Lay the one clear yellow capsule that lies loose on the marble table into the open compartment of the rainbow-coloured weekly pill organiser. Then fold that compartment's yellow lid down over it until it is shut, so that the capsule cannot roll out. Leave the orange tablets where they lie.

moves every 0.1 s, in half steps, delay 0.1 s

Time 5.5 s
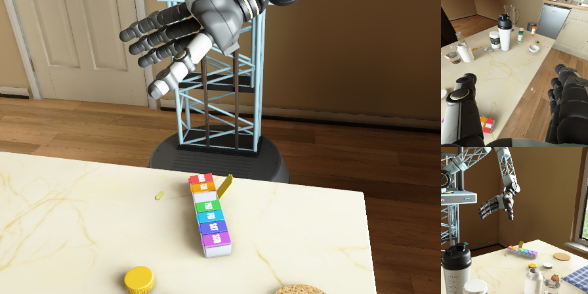C533 R469566412415544471467497594152t500408676i530590678m500590678r470590678e556448502

hold
Ri500503499r500503499
Ri500513494r500513494
Ri500520490r500520490
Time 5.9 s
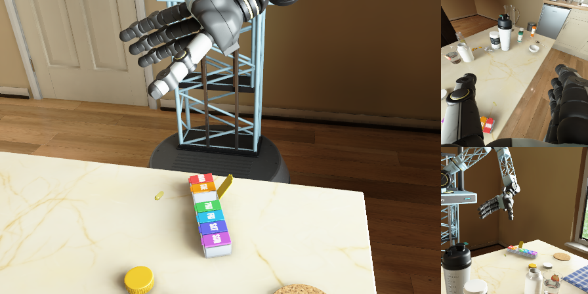C533 R469566412415544471467497594152t500408676i530597675m500590678r470597675e556448502

Ri500528482r500528482
Ri500522485r500522485
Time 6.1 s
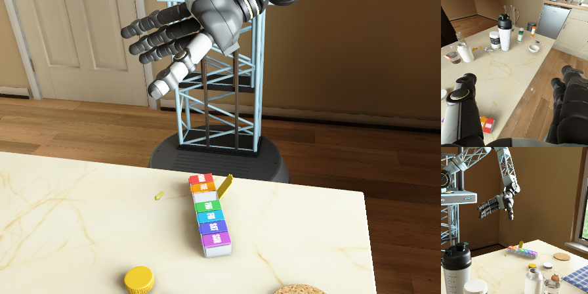C533 R469566412415544471467497594152t500408676i530609669m500590678r470609669e556448502

Ri500515489r500515489
Ri500507494r500507494
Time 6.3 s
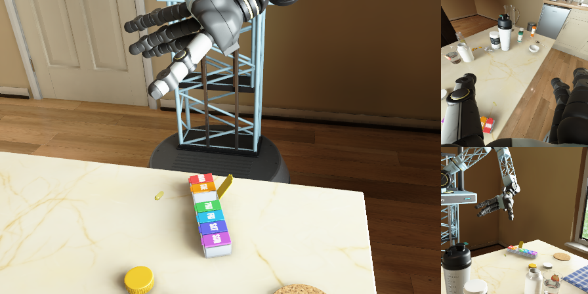C533 R469566412415544471467497594152t500407676i530622659m500590678r470622659e556448502

hold
Ri500501499r500501499
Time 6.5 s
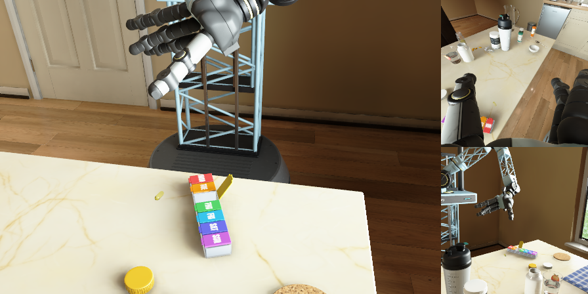C533 R469566412415544471467497594152t500407676i530622660m500590678r470622660e556448502

R499502497501498498500t500504500m500497500
R500506494499494496500t500507500m500493500
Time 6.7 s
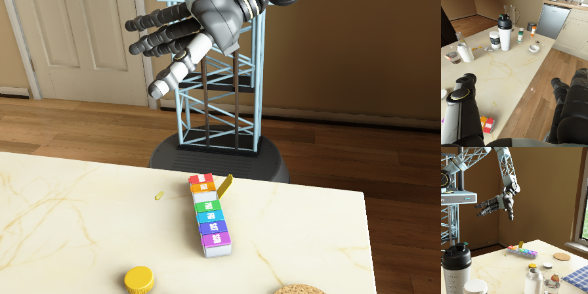C533 R469566412415545471466497594152t500410676i530622660m500588678r470622660e555447502

R498512487499490491500t500510500m500490500
R498518482498486487500t500511500m500490500
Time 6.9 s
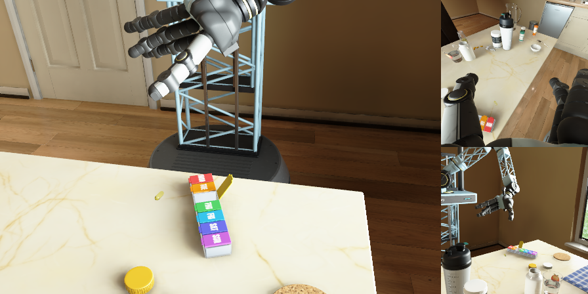C533 R469568410418547467462499593142t500416676i530623659m500581679r470623659e555447502

R497520478500482483500t500510499m500490499
R499522478500482481500t500508499m500489499
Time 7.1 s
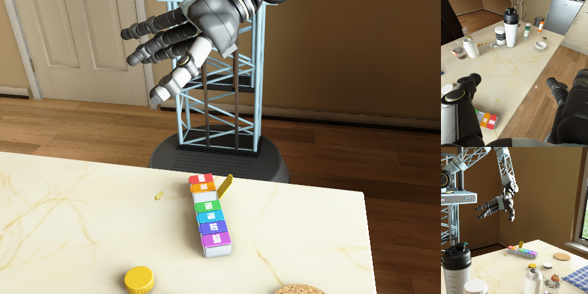C533 R469570408422551463458501591133t500421676i530623659m500577679r470623659e554446502

R498524480500484481500t500506499m500489499
R498526480500484481500t500506500m500490500
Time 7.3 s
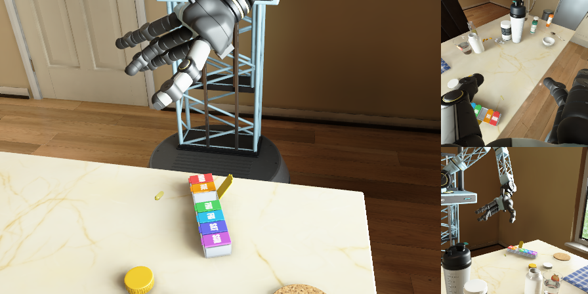C533 R469573406429557458452504588119t500425676i530623659m500568678r470623659e553446501

R498528482503484480500t500507500m500490500
R498528482503486480500t500508500m500489500
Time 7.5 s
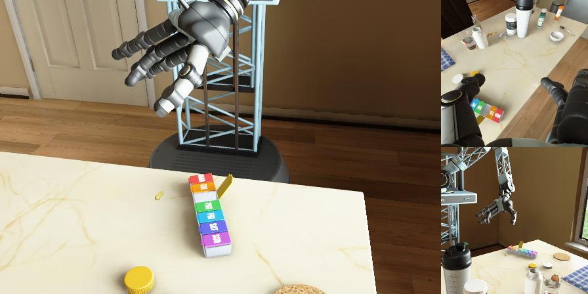C533 R469575404434561456449506586113t500428676i530623659m500564678r470623659e552446500

R497528484505486479500t500508500m500488500
R500530483505486479500t500509500m500488500
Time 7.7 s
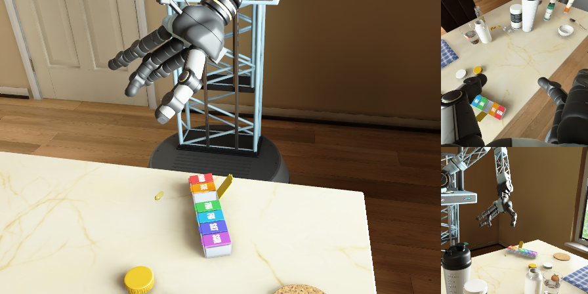C533 R469578402440566454445509583101t500432676i530623659m500557678r470623659e550446499

R497530484507488479500t500509500m500488498
R496532486507488479500t500509500m500488493
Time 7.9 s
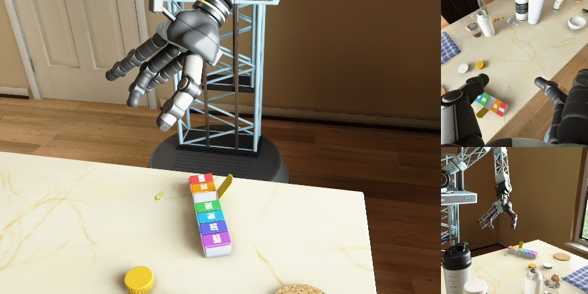C533 R469582401447571453442511581089t500437676i530623659m500550677r470623659e548446497

R496532486509488480500t500509500m500488488e464500475
R500532487509488480500t500509500m500489485e457498472
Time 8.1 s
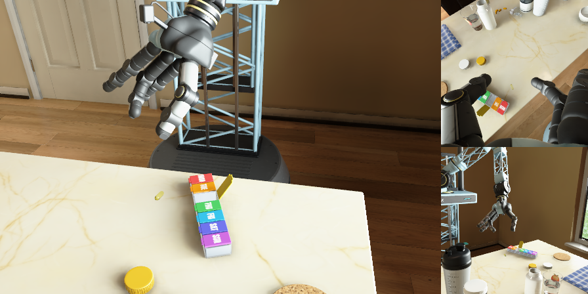C533 R469585399454576454440512579076t500442676i530623659m500541671r470623659e547448494

R495530485511490481500t500509500m500490489e464504470
R496534486514490479500t500509497m500490494e486520468
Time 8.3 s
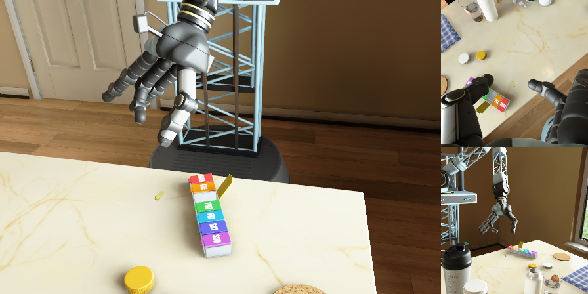C533 R469588398461580454438514577064t500446676i530623659m500534662r470623659e543448492

R501538490515490480500t500510492m500490498e487526466
R493540491517490481500t500511487m500494500e483528464
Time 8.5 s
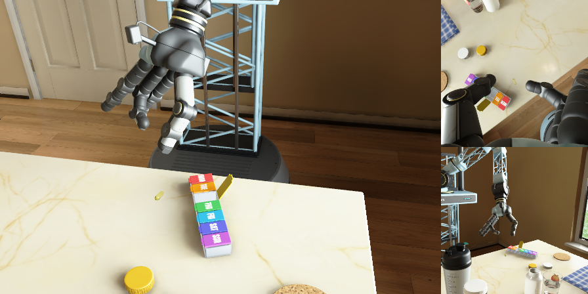C533 R469594396470586459436514576049t500455672i530623659m500527660r470623659e542451488

R495534490516490484500t500511484m500495499
R499534491518490485500t500511489m500496500
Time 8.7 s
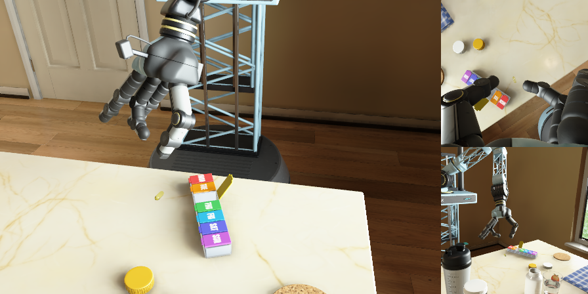C533 R469597396475590463434513574039t500462662i530623659m500525660r470623659e541454485

R499534491518490485500t500509494
R496534494519492488500t500507498
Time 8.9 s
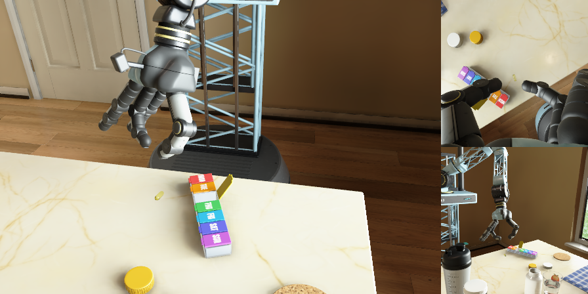C533 R469600395480592467433512573033t500466658i530623659m500523660r470623659e539457481

R498534493520492490500t500506500
R500536494520490490500t500505501m500499500
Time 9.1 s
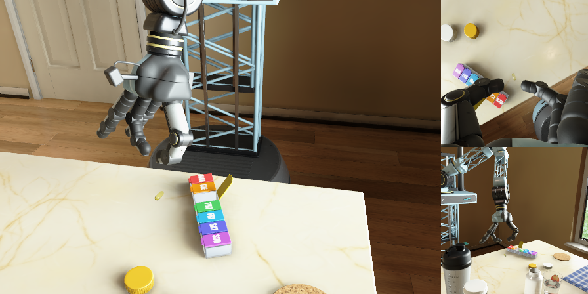C533 R469604394485596475431508572028t500471658i530623659m500522660r470623659e539462477

R498534493522490491500
R495532496522492493500t500503499i500501499m500494498r500501499
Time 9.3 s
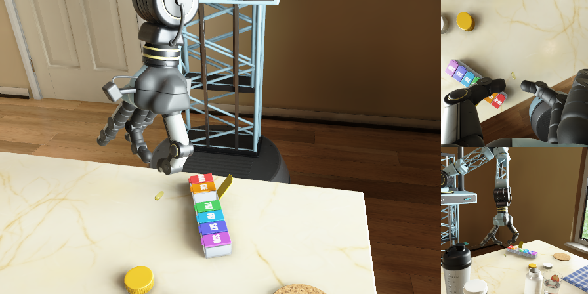C533 R469607394488597480429506570026t500472658i530623659m500522660r470623659e537466474

R499532496523492495500t500501500i500502498m500499500r500502498
R501532496522490497500
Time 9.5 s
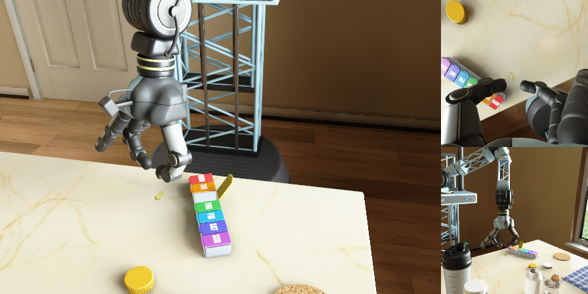C533 R469610394490599487427501569022t500473658i530622659m500519659r470622659e537471471

R499528497520492498500t500503500i500503497m500503501r500503497
R499526497517492500500
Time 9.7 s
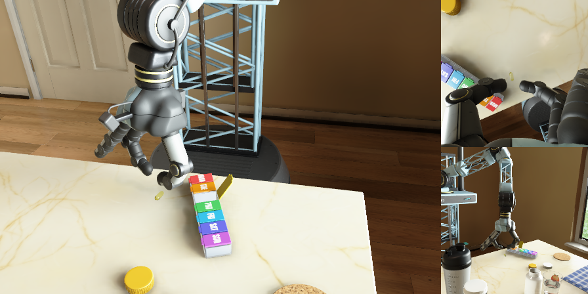C533 R469613394491599494425497566023t500474658i530622660m500520660r470622660e536476468

R501522498515494501500i500504496r500504496
R500522500510496501500
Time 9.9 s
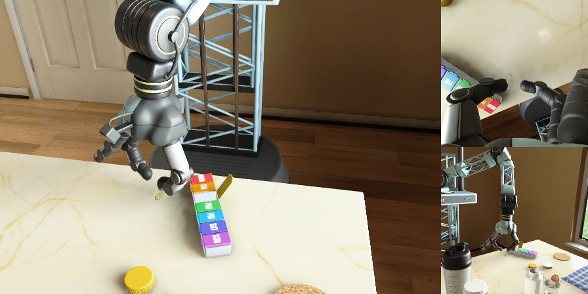C533 R469616393490600500424493564022t500476658i530622660m500521660r470622660e536480466

R500516500
hold
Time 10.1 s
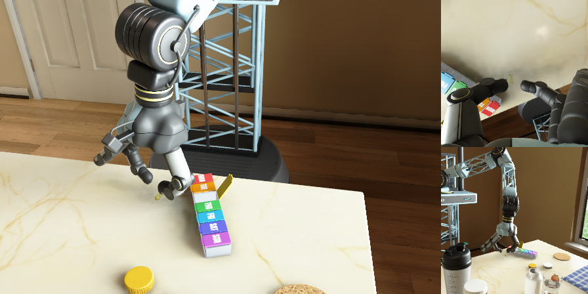C533 R469618394490599502423491563022t500476658i530622660m500522660r470622660e536482465

hold
hold
R500500500
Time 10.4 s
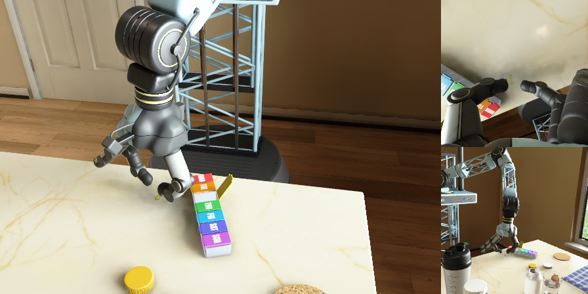C533 R469618393490599501423491564022t500476658i530622660m500522660r470622660e536482465

R502504501
R504508501
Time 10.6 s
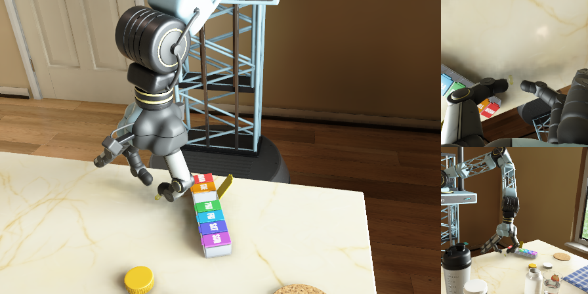C533 R469618393490599501423491564022t500476658i530622660m500522660r470622660e536483465

R504512499
R503512499
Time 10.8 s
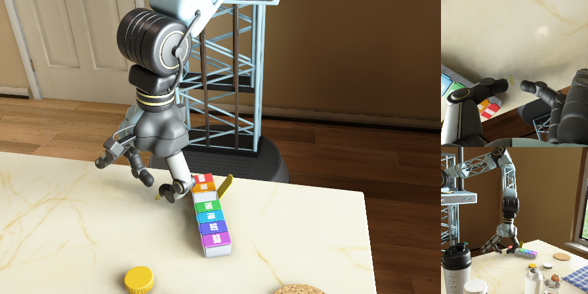C533 R469619394490599501423491564022t500476658i530622660m500522660r470622660e537483465

R502510501
R502510501
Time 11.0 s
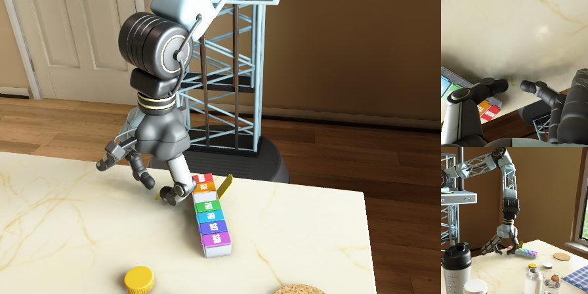C533 R470621394490599501423491564022t500476658i530622660m500522660r470622660e537484464

R502510501
R502512501
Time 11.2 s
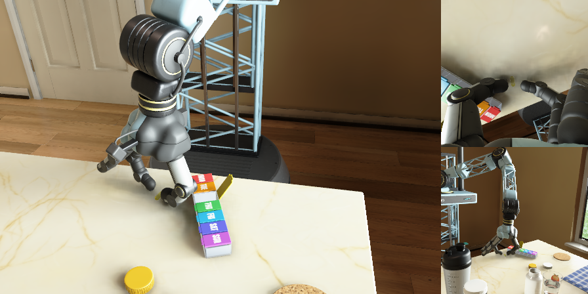C533 R470622393490599501423491564022t500476658i530622660m500522660r470622660e537485464

R499512502
R499512502
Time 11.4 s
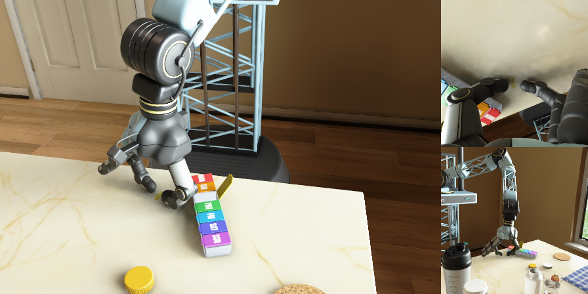C533 R470622393490599501423492564022t500477657i530622660m500522660r470622660e537485464

R499498502
hold
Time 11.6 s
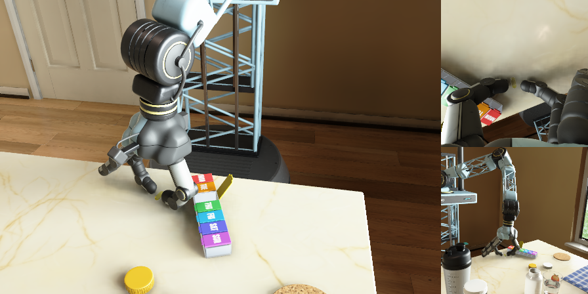C533 R470622393490600501423492564021t500477657i530622660m500522660r470622660e536485464

Rt500499502
Rt500500501
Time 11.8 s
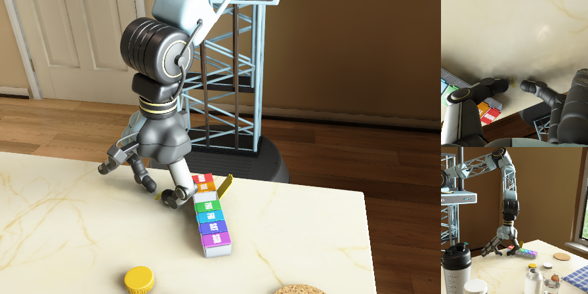C533 R470622394490599501423491564022t500477658i530622660m500522660r470622660e536485464

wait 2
R500502500t500503500i500503497m500497500r500503497
Rt500501499i500502498m500498499r500502498
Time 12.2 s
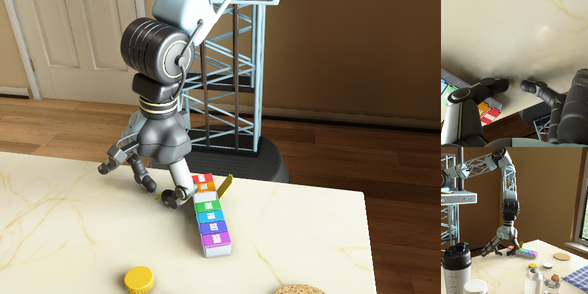C533 R470622394490599501423491564020t500478658i530622660m500521660r470622660e537485464

Rt500503499i500499501m500495498r500499501
R497502501t500503499i500496503m500495498r500496503
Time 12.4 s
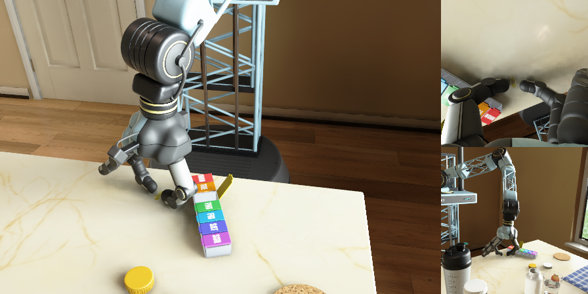C533 R470622394490599501423491564018t500478657i530621661m500519659r470621661e537485464

Ri500494505r500494505
Ri500493505r500493505
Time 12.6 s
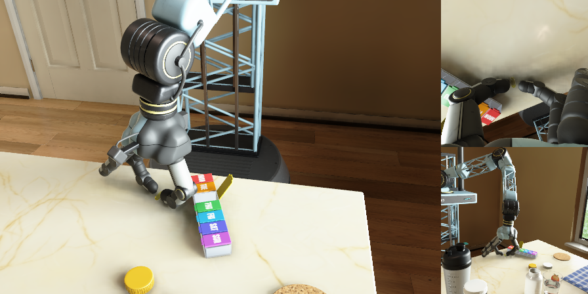C533 R470622394490599501423491564013t500480657i530618663m500516658r470618663e536485464

Rt500502500i500493505m500498500r500493505
Rt500502500
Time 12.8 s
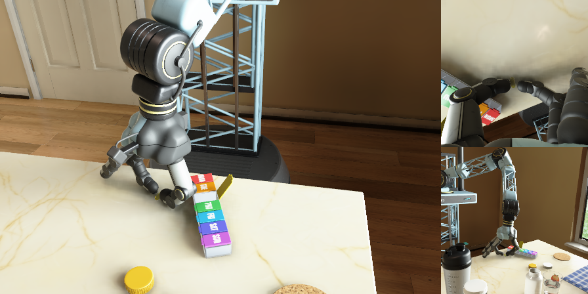C533 R470622394490599501423491564011t500481657i530612667m500515658r470612667e536485464

Rt500502500i500494504m500498500r500494504
Rt500503500i500494504m500498500r500494504
hold
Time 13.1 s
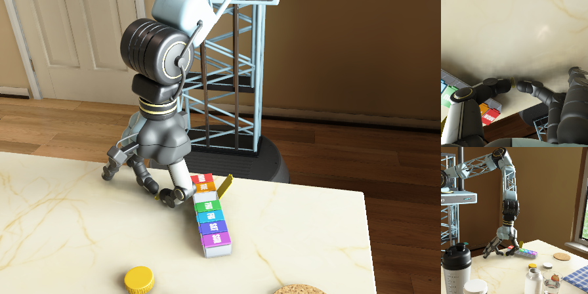C533 R470622394490599501423491564009t500482657i530610669m500514658r470610669e536485464

Rt500503499i500496502m500498499r500496502
Ri500498501m500498499
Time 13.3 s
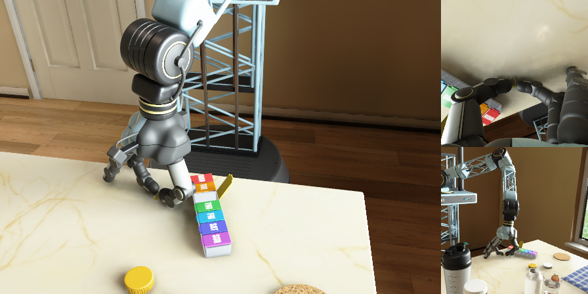C533 R470622394490599502423491564006t500484657i530606671m500513658r470608670e537485464

Ri500498501m500498500
Ri500497501m500498500r500495503
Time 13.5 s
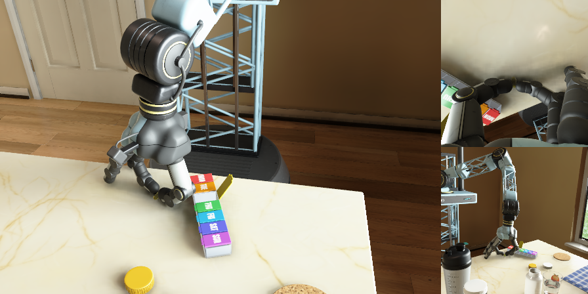C533 R470622394490599502423491563004t500485656i530605672m500512658r470607670e537485464

Rt500502500r500494503
R500492500i500497501m500498500
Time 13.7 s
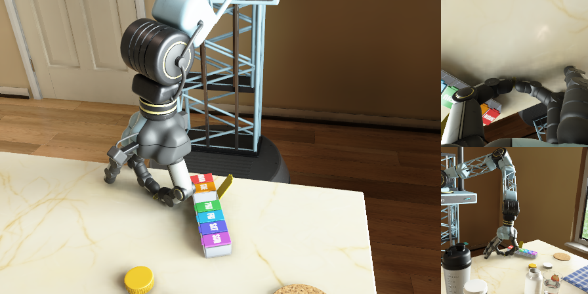C533 R470622394490599502423491563003t500485656i530603672m500511658r470607670e537485464

R500482500i500497501
R500474500i500498501m500497499r500496502
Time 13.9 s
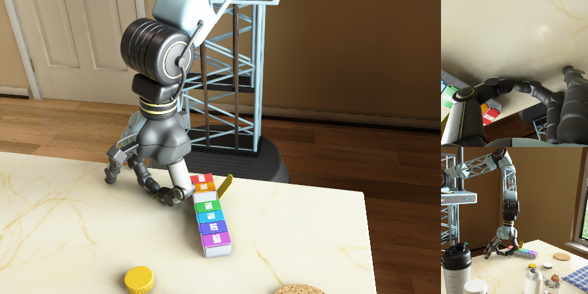C533 R470621394490599502423491563003t500485657i530601673m500511659r470602672e537484464

R500468500500502500500t500502500
R503462499502508501500
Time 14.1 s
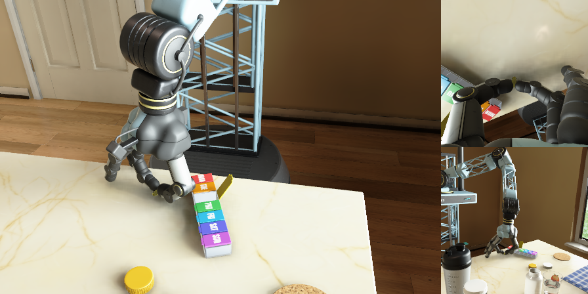C533 R470619394490599501423491564003t500485657i530600674m500511659r470601673e537482465

R505458498501516503500t500503499
R512454496503524503500m500497499
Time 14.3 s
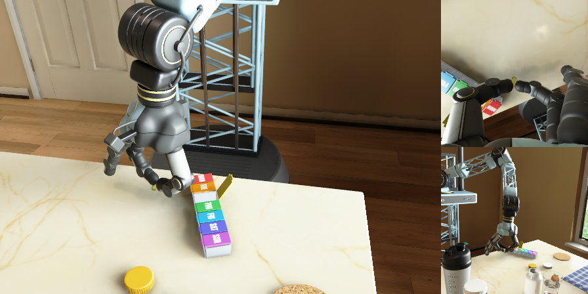C533 R470615394489599502426491566002t500485658i530600674m500511659r470601673e538481467

R519452494502530505500
R530454492502534505500
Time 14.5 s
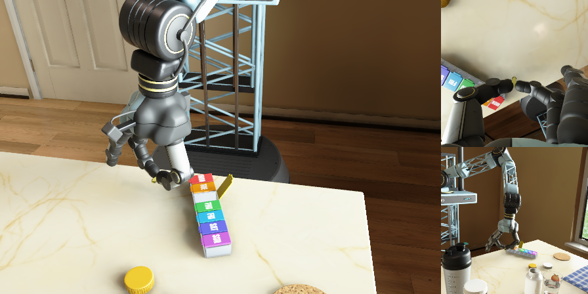C533 R471610393489599504432489573002t500486657i530600674m500511659r470601673e541481468

R537460490501534504500
R543468487499534504500m500496498
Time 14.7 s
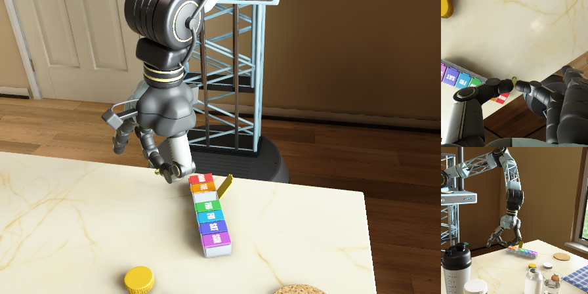C533 R475605392487599506442488581002t500486657i530600674m500511659r470601673e545481470

R547476487499532504500
R554484485499532504500
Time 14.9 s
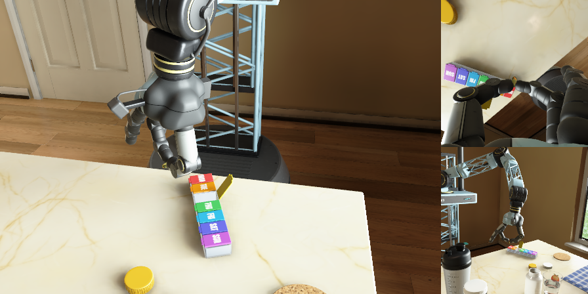C533 R479602391487599507452488587002t500486657i530600674m500511659r470601673e549482471

R553492482499532504500
R548504485499530504500
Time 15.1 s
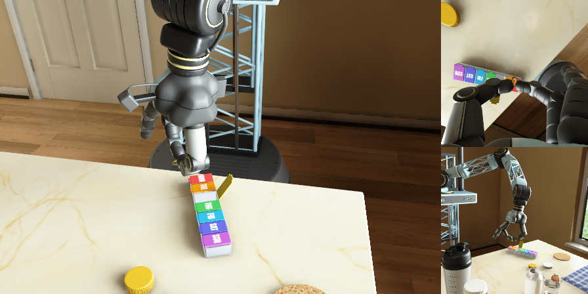C533 R485600389486599508463488592002t500486657i530600674m500511659r470601673e552485472

R538512488499526504500
R528518493499520504500
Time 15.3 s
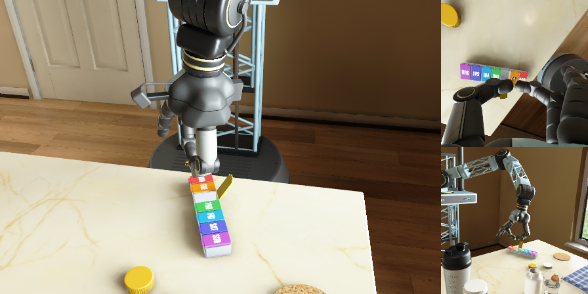C533 R489601388485599509473487595002t500486657i530600674m500511659r470601673e554488473

R520524497499514502500
R510518497500508500500
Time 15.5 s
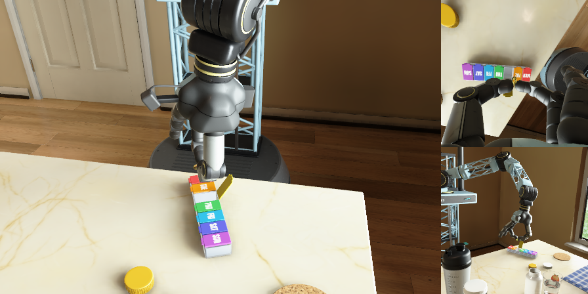C533 R492603387484598509480487597002t500486657i530600674m500511659r470601673e556490473

hold
hold
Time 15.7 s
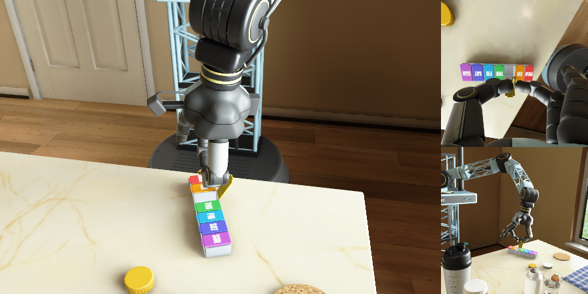C533 R493605387485598510482487598002t500486657i530600674m500511659r470601673e556491472

hold
hold
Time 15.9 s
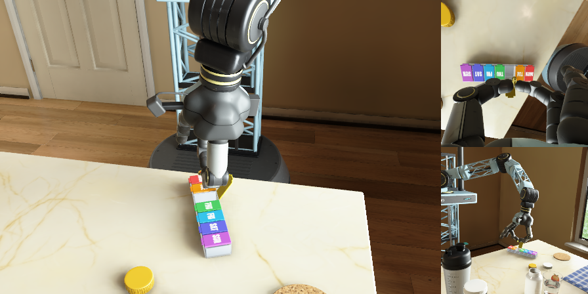C533 R493605387485598510482487598002t500486657i530600674m500511659r470601673e556491472

R498510499
R499522497
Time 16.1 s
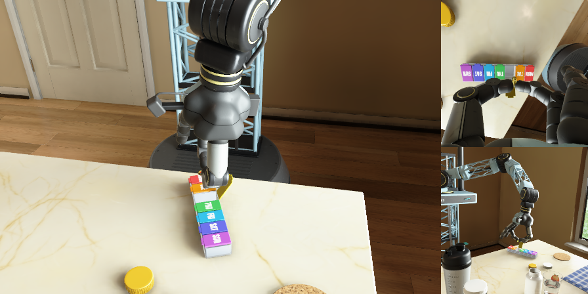C533 R493605387485598510482488598002t500486657i530600674m500511659r470601673e555491472

R499534497
R499536497
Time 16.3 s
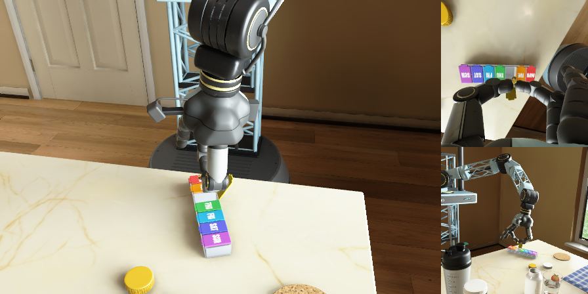C533 R493609387485598510482487597002t500486657i530600674m500511659r470601673e555493471

R499532497
R500528500t500502499m500497499
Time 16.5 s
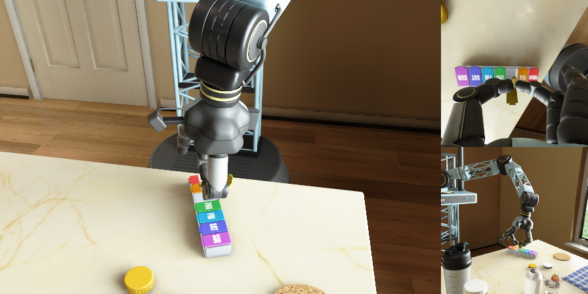C533 R492612386485598510482487597002t500486657i530600674m500511659r470601673e555496470

R500522500500502500500t500501500m500499500
R500514500t500499500m500501500
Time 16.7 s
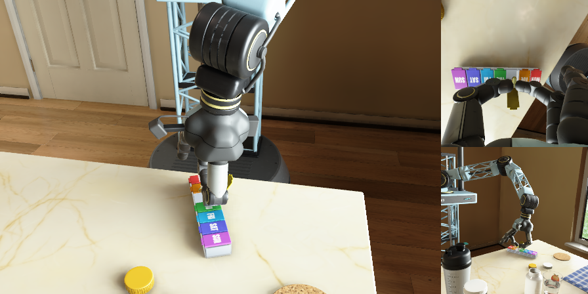C533 R493615386485598510482487598002t500486658i530600674m500511659r470601673e555497470

R500506500
Rt500498500m500502500
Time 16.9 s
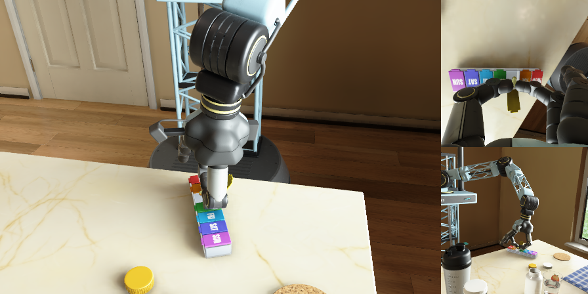C533 R492615386485598510482487598003t500485658i530600674m500512659r470601673e555498470

Rt500496500i500509495m500504500r500509495
Rt500494500i500517490m500506500r500515491
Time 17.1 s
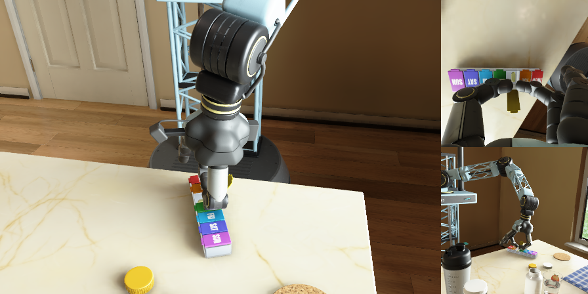C533 R493615386485598510482487598006t500484658i530601673m500513659r470602673e555498470

Ri500519488r500518488
Ri500514490m500503501r500514490
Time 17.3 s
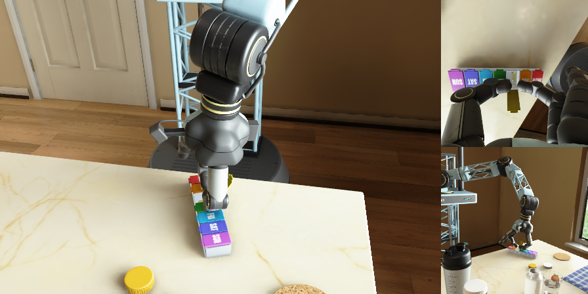C533 R493615386485598510482487598013t500481658i530614665m500517659r470614666e555498470

Ri500509493r500510492
Ri500506495r500506495
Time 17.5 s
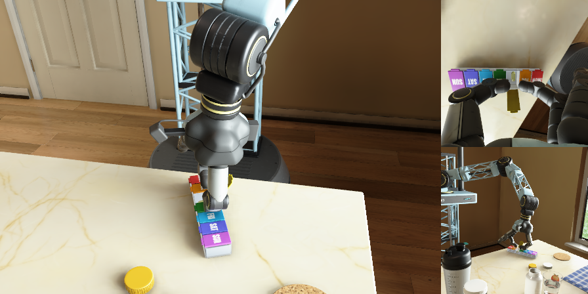C533 R493615386485598510482487598015t500479657i530621661m500518660r470621660e555498470

hold
Rr500502498
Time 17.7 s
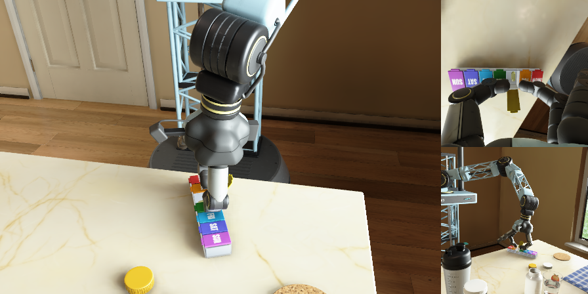C533 R493615386485598510482487598016t500479657i530624658m500518660r470624657e555498470

Ri500501499
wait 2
R501482503
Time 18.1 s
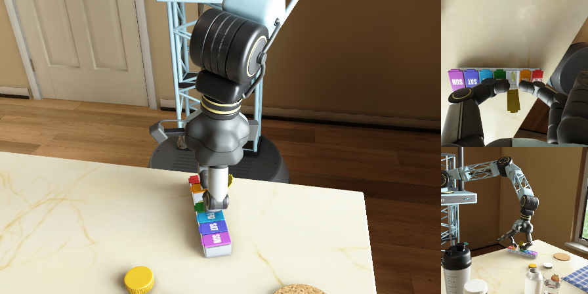C533 R493615386485598510482487598016t500479657i530624658m500518660r470624657e555498470

R506464508
R518450515502500501500
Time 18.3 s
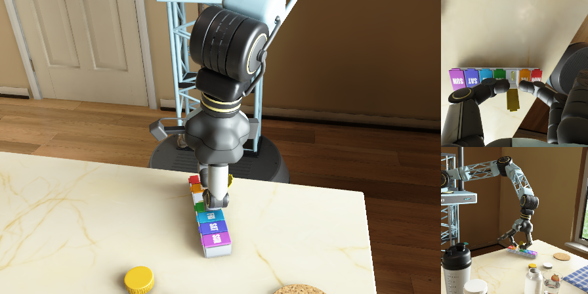C533 R493612387485598510483487598016t500479658i530623658m500518660r470624657e555495471

R534452523
R550464526504500501500
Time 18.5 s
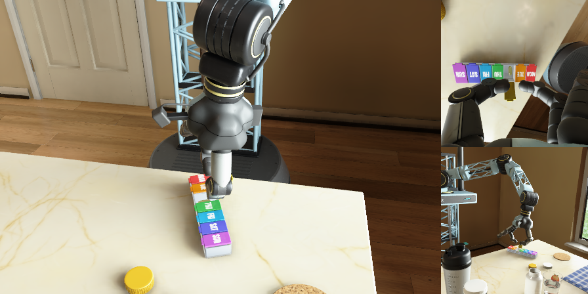C533 R496607389485598511482487598016t500479658i530623658m500518660r470624657e558492474

R558482529504500501500
R555510524
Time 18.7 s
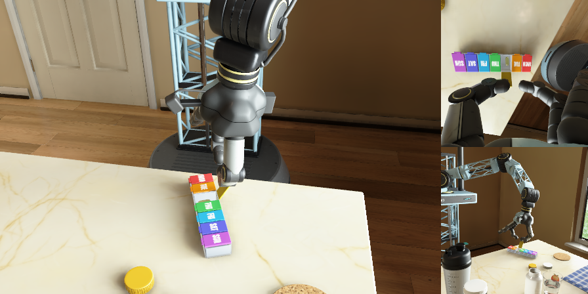C533 R502605392485598512483486597016t500479658i530623658m500518660r470624657e562490477

R545530518504500501500
R520540509
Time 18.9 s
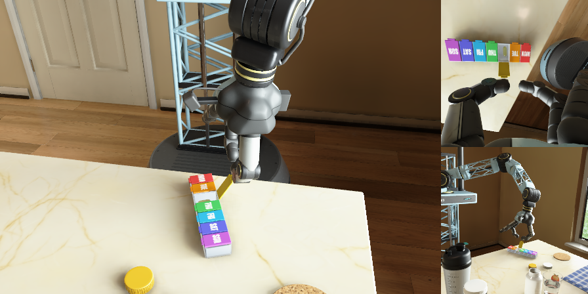C533 R507607394484598513483485597016t500479658i530623658m500518660r470624657e565491479

R497538501
R474524495
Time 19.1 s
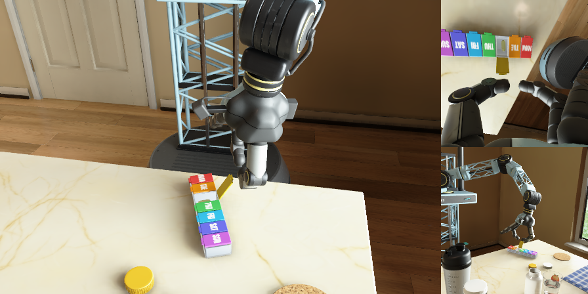C533 R507612394484598513483484597016t500479658i530623658m500518660r470624657e565494478

R462508493501500498500
R454494492
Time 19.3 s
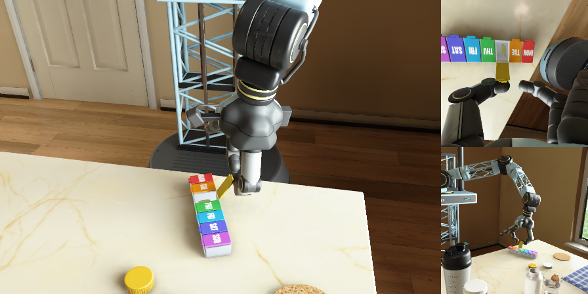C533 R504613394484598514483484597016t500479658i530623658m500518660r470624657e563495476

R450488491e477502481
R452488492e479506482
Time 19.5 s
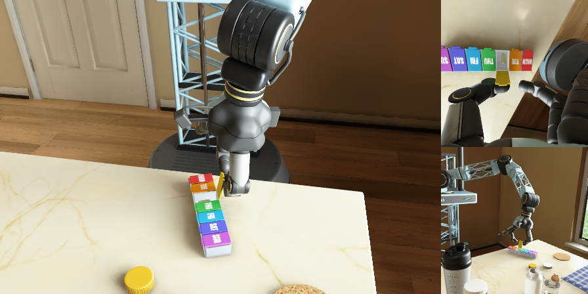C533 R497611392485598514482483597016t500479658i530623658m500518660r470624657e560494474

R453496490e477506481
R455504490e473504480
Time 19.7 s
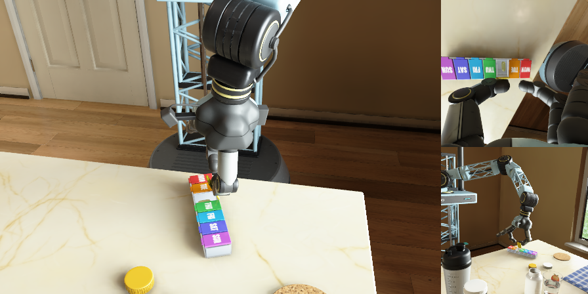C533 R493611391484598514483484597016t500479658i530623658m500518660r470624657e558495473

R458510492
R470516496
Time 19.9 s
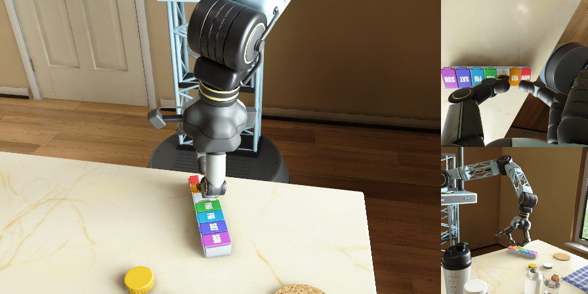C533 R490612391485598514482483597016t500479658i530623658m500518660r470624657e555496470

R482518498
R492518499
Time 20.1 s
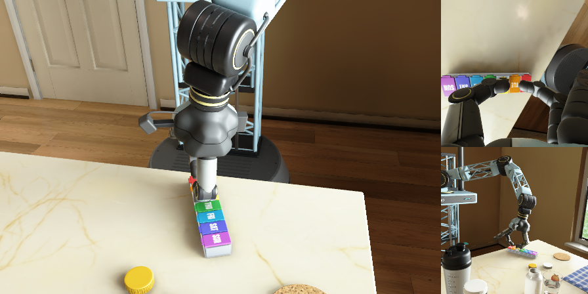C533 R487614390484598514483483597016t500479657i530623658m500518660r470624657e554497469

R498516499
R500516500
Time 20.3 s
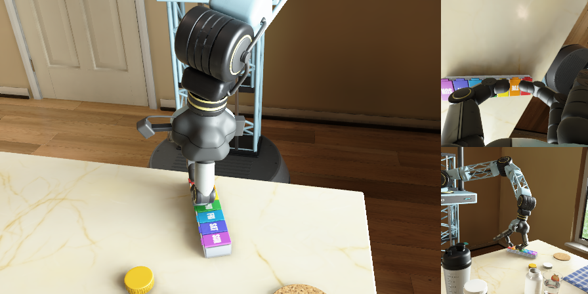C533 R487615390484598514482484597015t500480656i530623658m500518660r470624657e554498469

R499520502t500499502
R499522502
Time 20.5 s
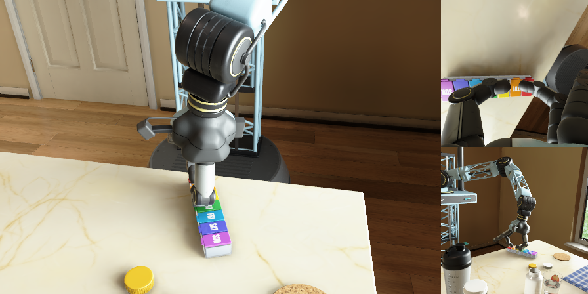C533 R487616390484598513482484597014t500481655i530623658m500518660r470624657e554498469

R501522504t500498504
R501520504t500497505
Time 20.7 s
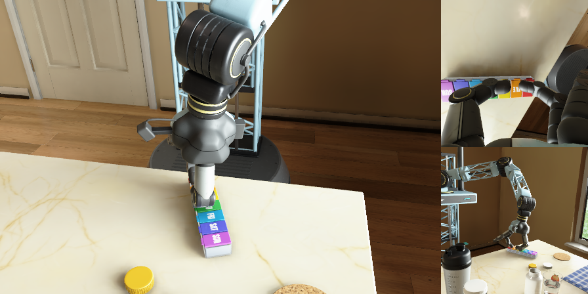C533 R487616390484598512482485597013t500482654i530623658m500518660r470624657e554498469

R500520506t500496506
Rt500495507
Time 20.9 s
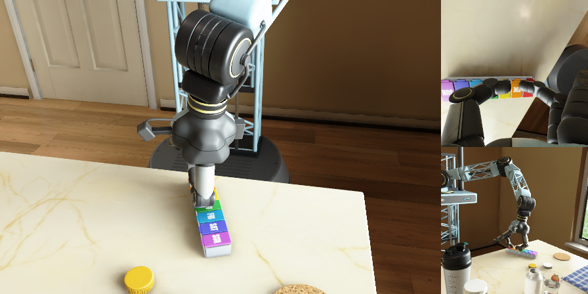C533 R487616390485598512482486597013t500482654i530623658m500518660r470624657e554498469

Rt500494507
Rt500494508
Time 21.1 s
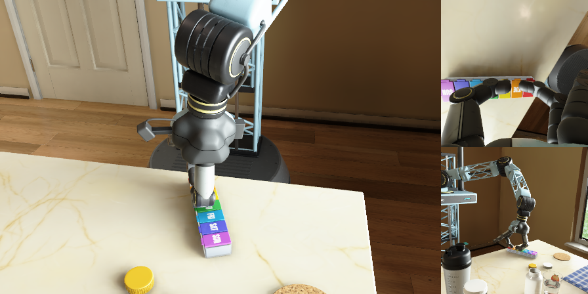C533 R487616390485598511482486597013t500482655i530623658m500518660r470624657e554498469

Rt500493508
R500514506502500501500t500489508m500504500
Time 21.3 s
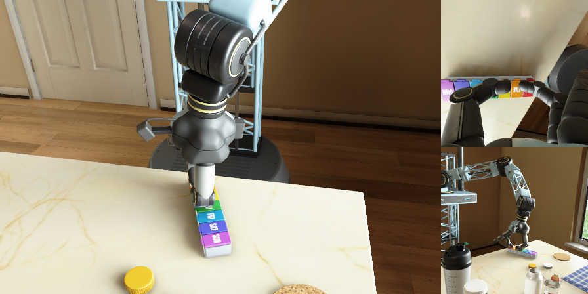C533 R487616390485598511482486597013t500482656i530623658m500518660r470624657e554498469

R499502508496500499500t500483508m500507500
R499482510486500497500t500477507m500510500
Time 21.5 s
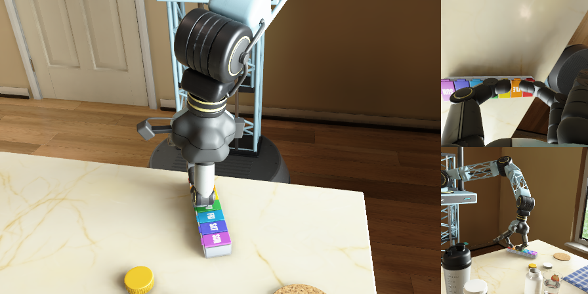C533 R487616390485598510482488598018t500480657i530623658m500521660r470624657e554496470

R500458511477498494500t500473505m500511500
R500440517469498491500t500473503m500512502
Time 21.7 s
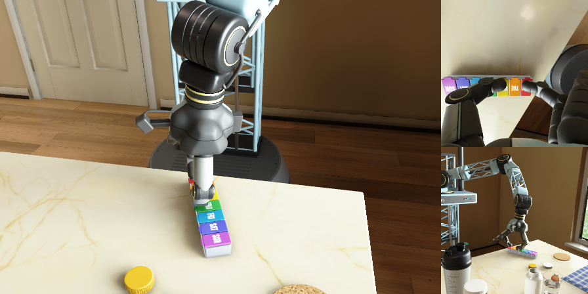C533 R487612391487599502482496598040t500464662i530623658m500527660r470624657e555489473

R500430525465498490500t500490504m500512507
R498434531465498492500t500500503m500510508
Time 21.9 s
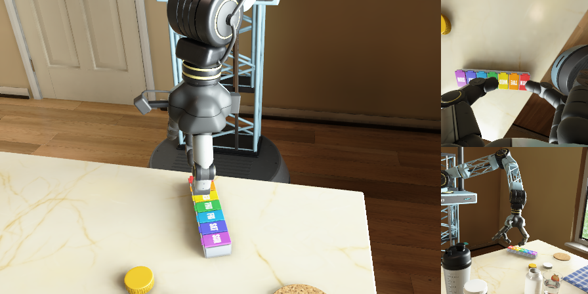C533 R487604394492599486481512597062t500452664i530623658m500537665r470624657e555477478

R500440536467498493500t500506502
R499448538469498491500t500506501m500502503
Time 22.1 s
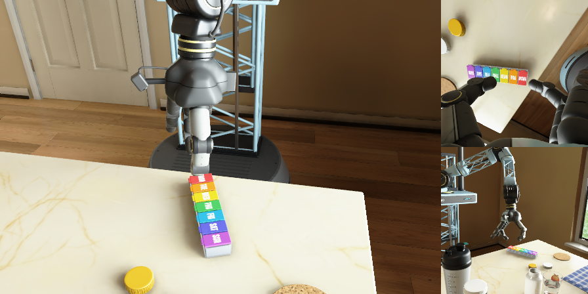C533 R487599396494597477480521596062t500455666i530623658m500540668r470624657e553465484

R497454539471498492500e462406548
R498462537475498493500e464422542
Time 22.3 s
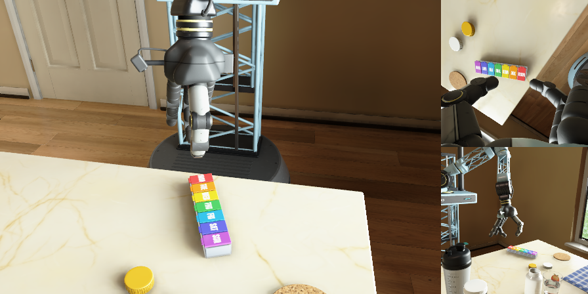C533 R487594400497594467481532593060t500457667i530623658m500541669r470624657e548455489

R501472534479500495500t500500499
R500480523487500495500t500499500
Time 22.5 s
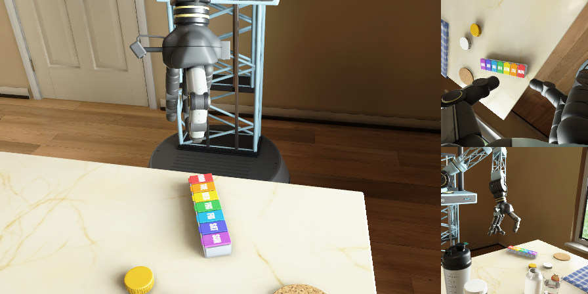C533 R487591404499591458481541589059t500458667i530623658m500541669r470624657e545448493

R498490512494500498500t500499500
hold
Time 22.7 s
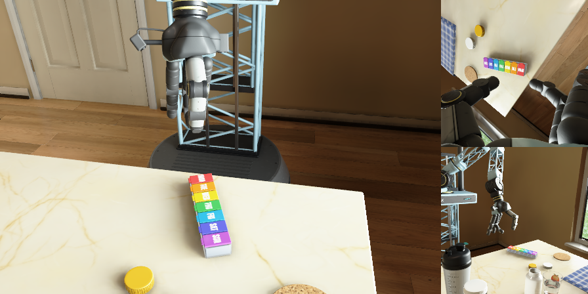C533 R487590405500590457481542589060t500457667i530623658m500541669r470624657e544446494

R500502500500500500500
hold
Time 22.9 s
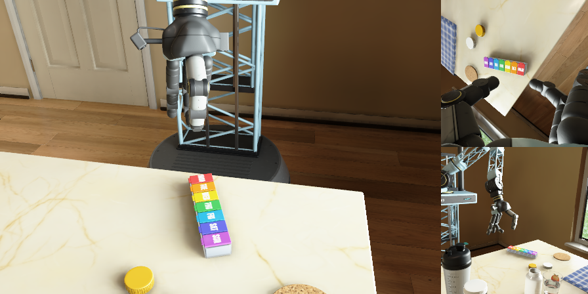C533 R487590405500590457481542589060t500457667i530623658m500541669r470624657e544446494

hold
hold
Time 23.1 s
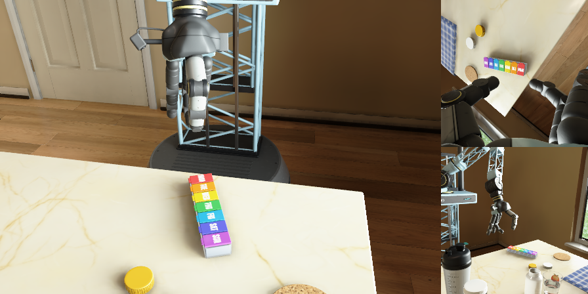C533 R487590405500590457481542589060t500457667i530623658m500541669r470624657e544446494

hold
hold
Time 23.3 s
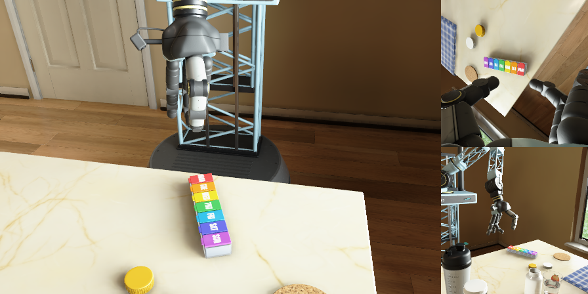C533 R487590405500590457481542589060t500457667i530623658m500541669r470624657e544446494

hold
hold
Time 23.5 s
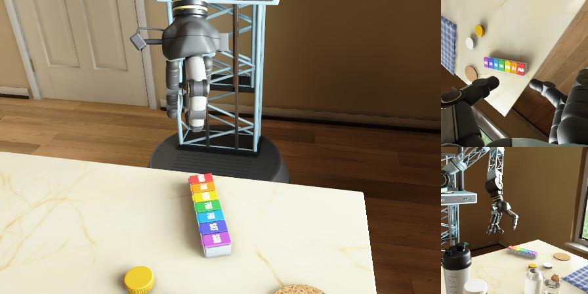C533 R487590405500590457481542589060t500457667i530623658m500541669r470624657e544447494

hold
hold
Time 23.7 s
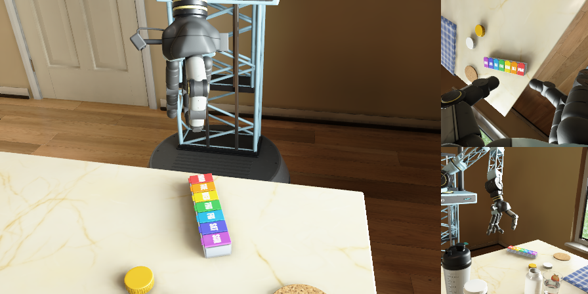C533 R487590405500590457481542589060t500457667i530623658m500541669r470624657e544447494

done
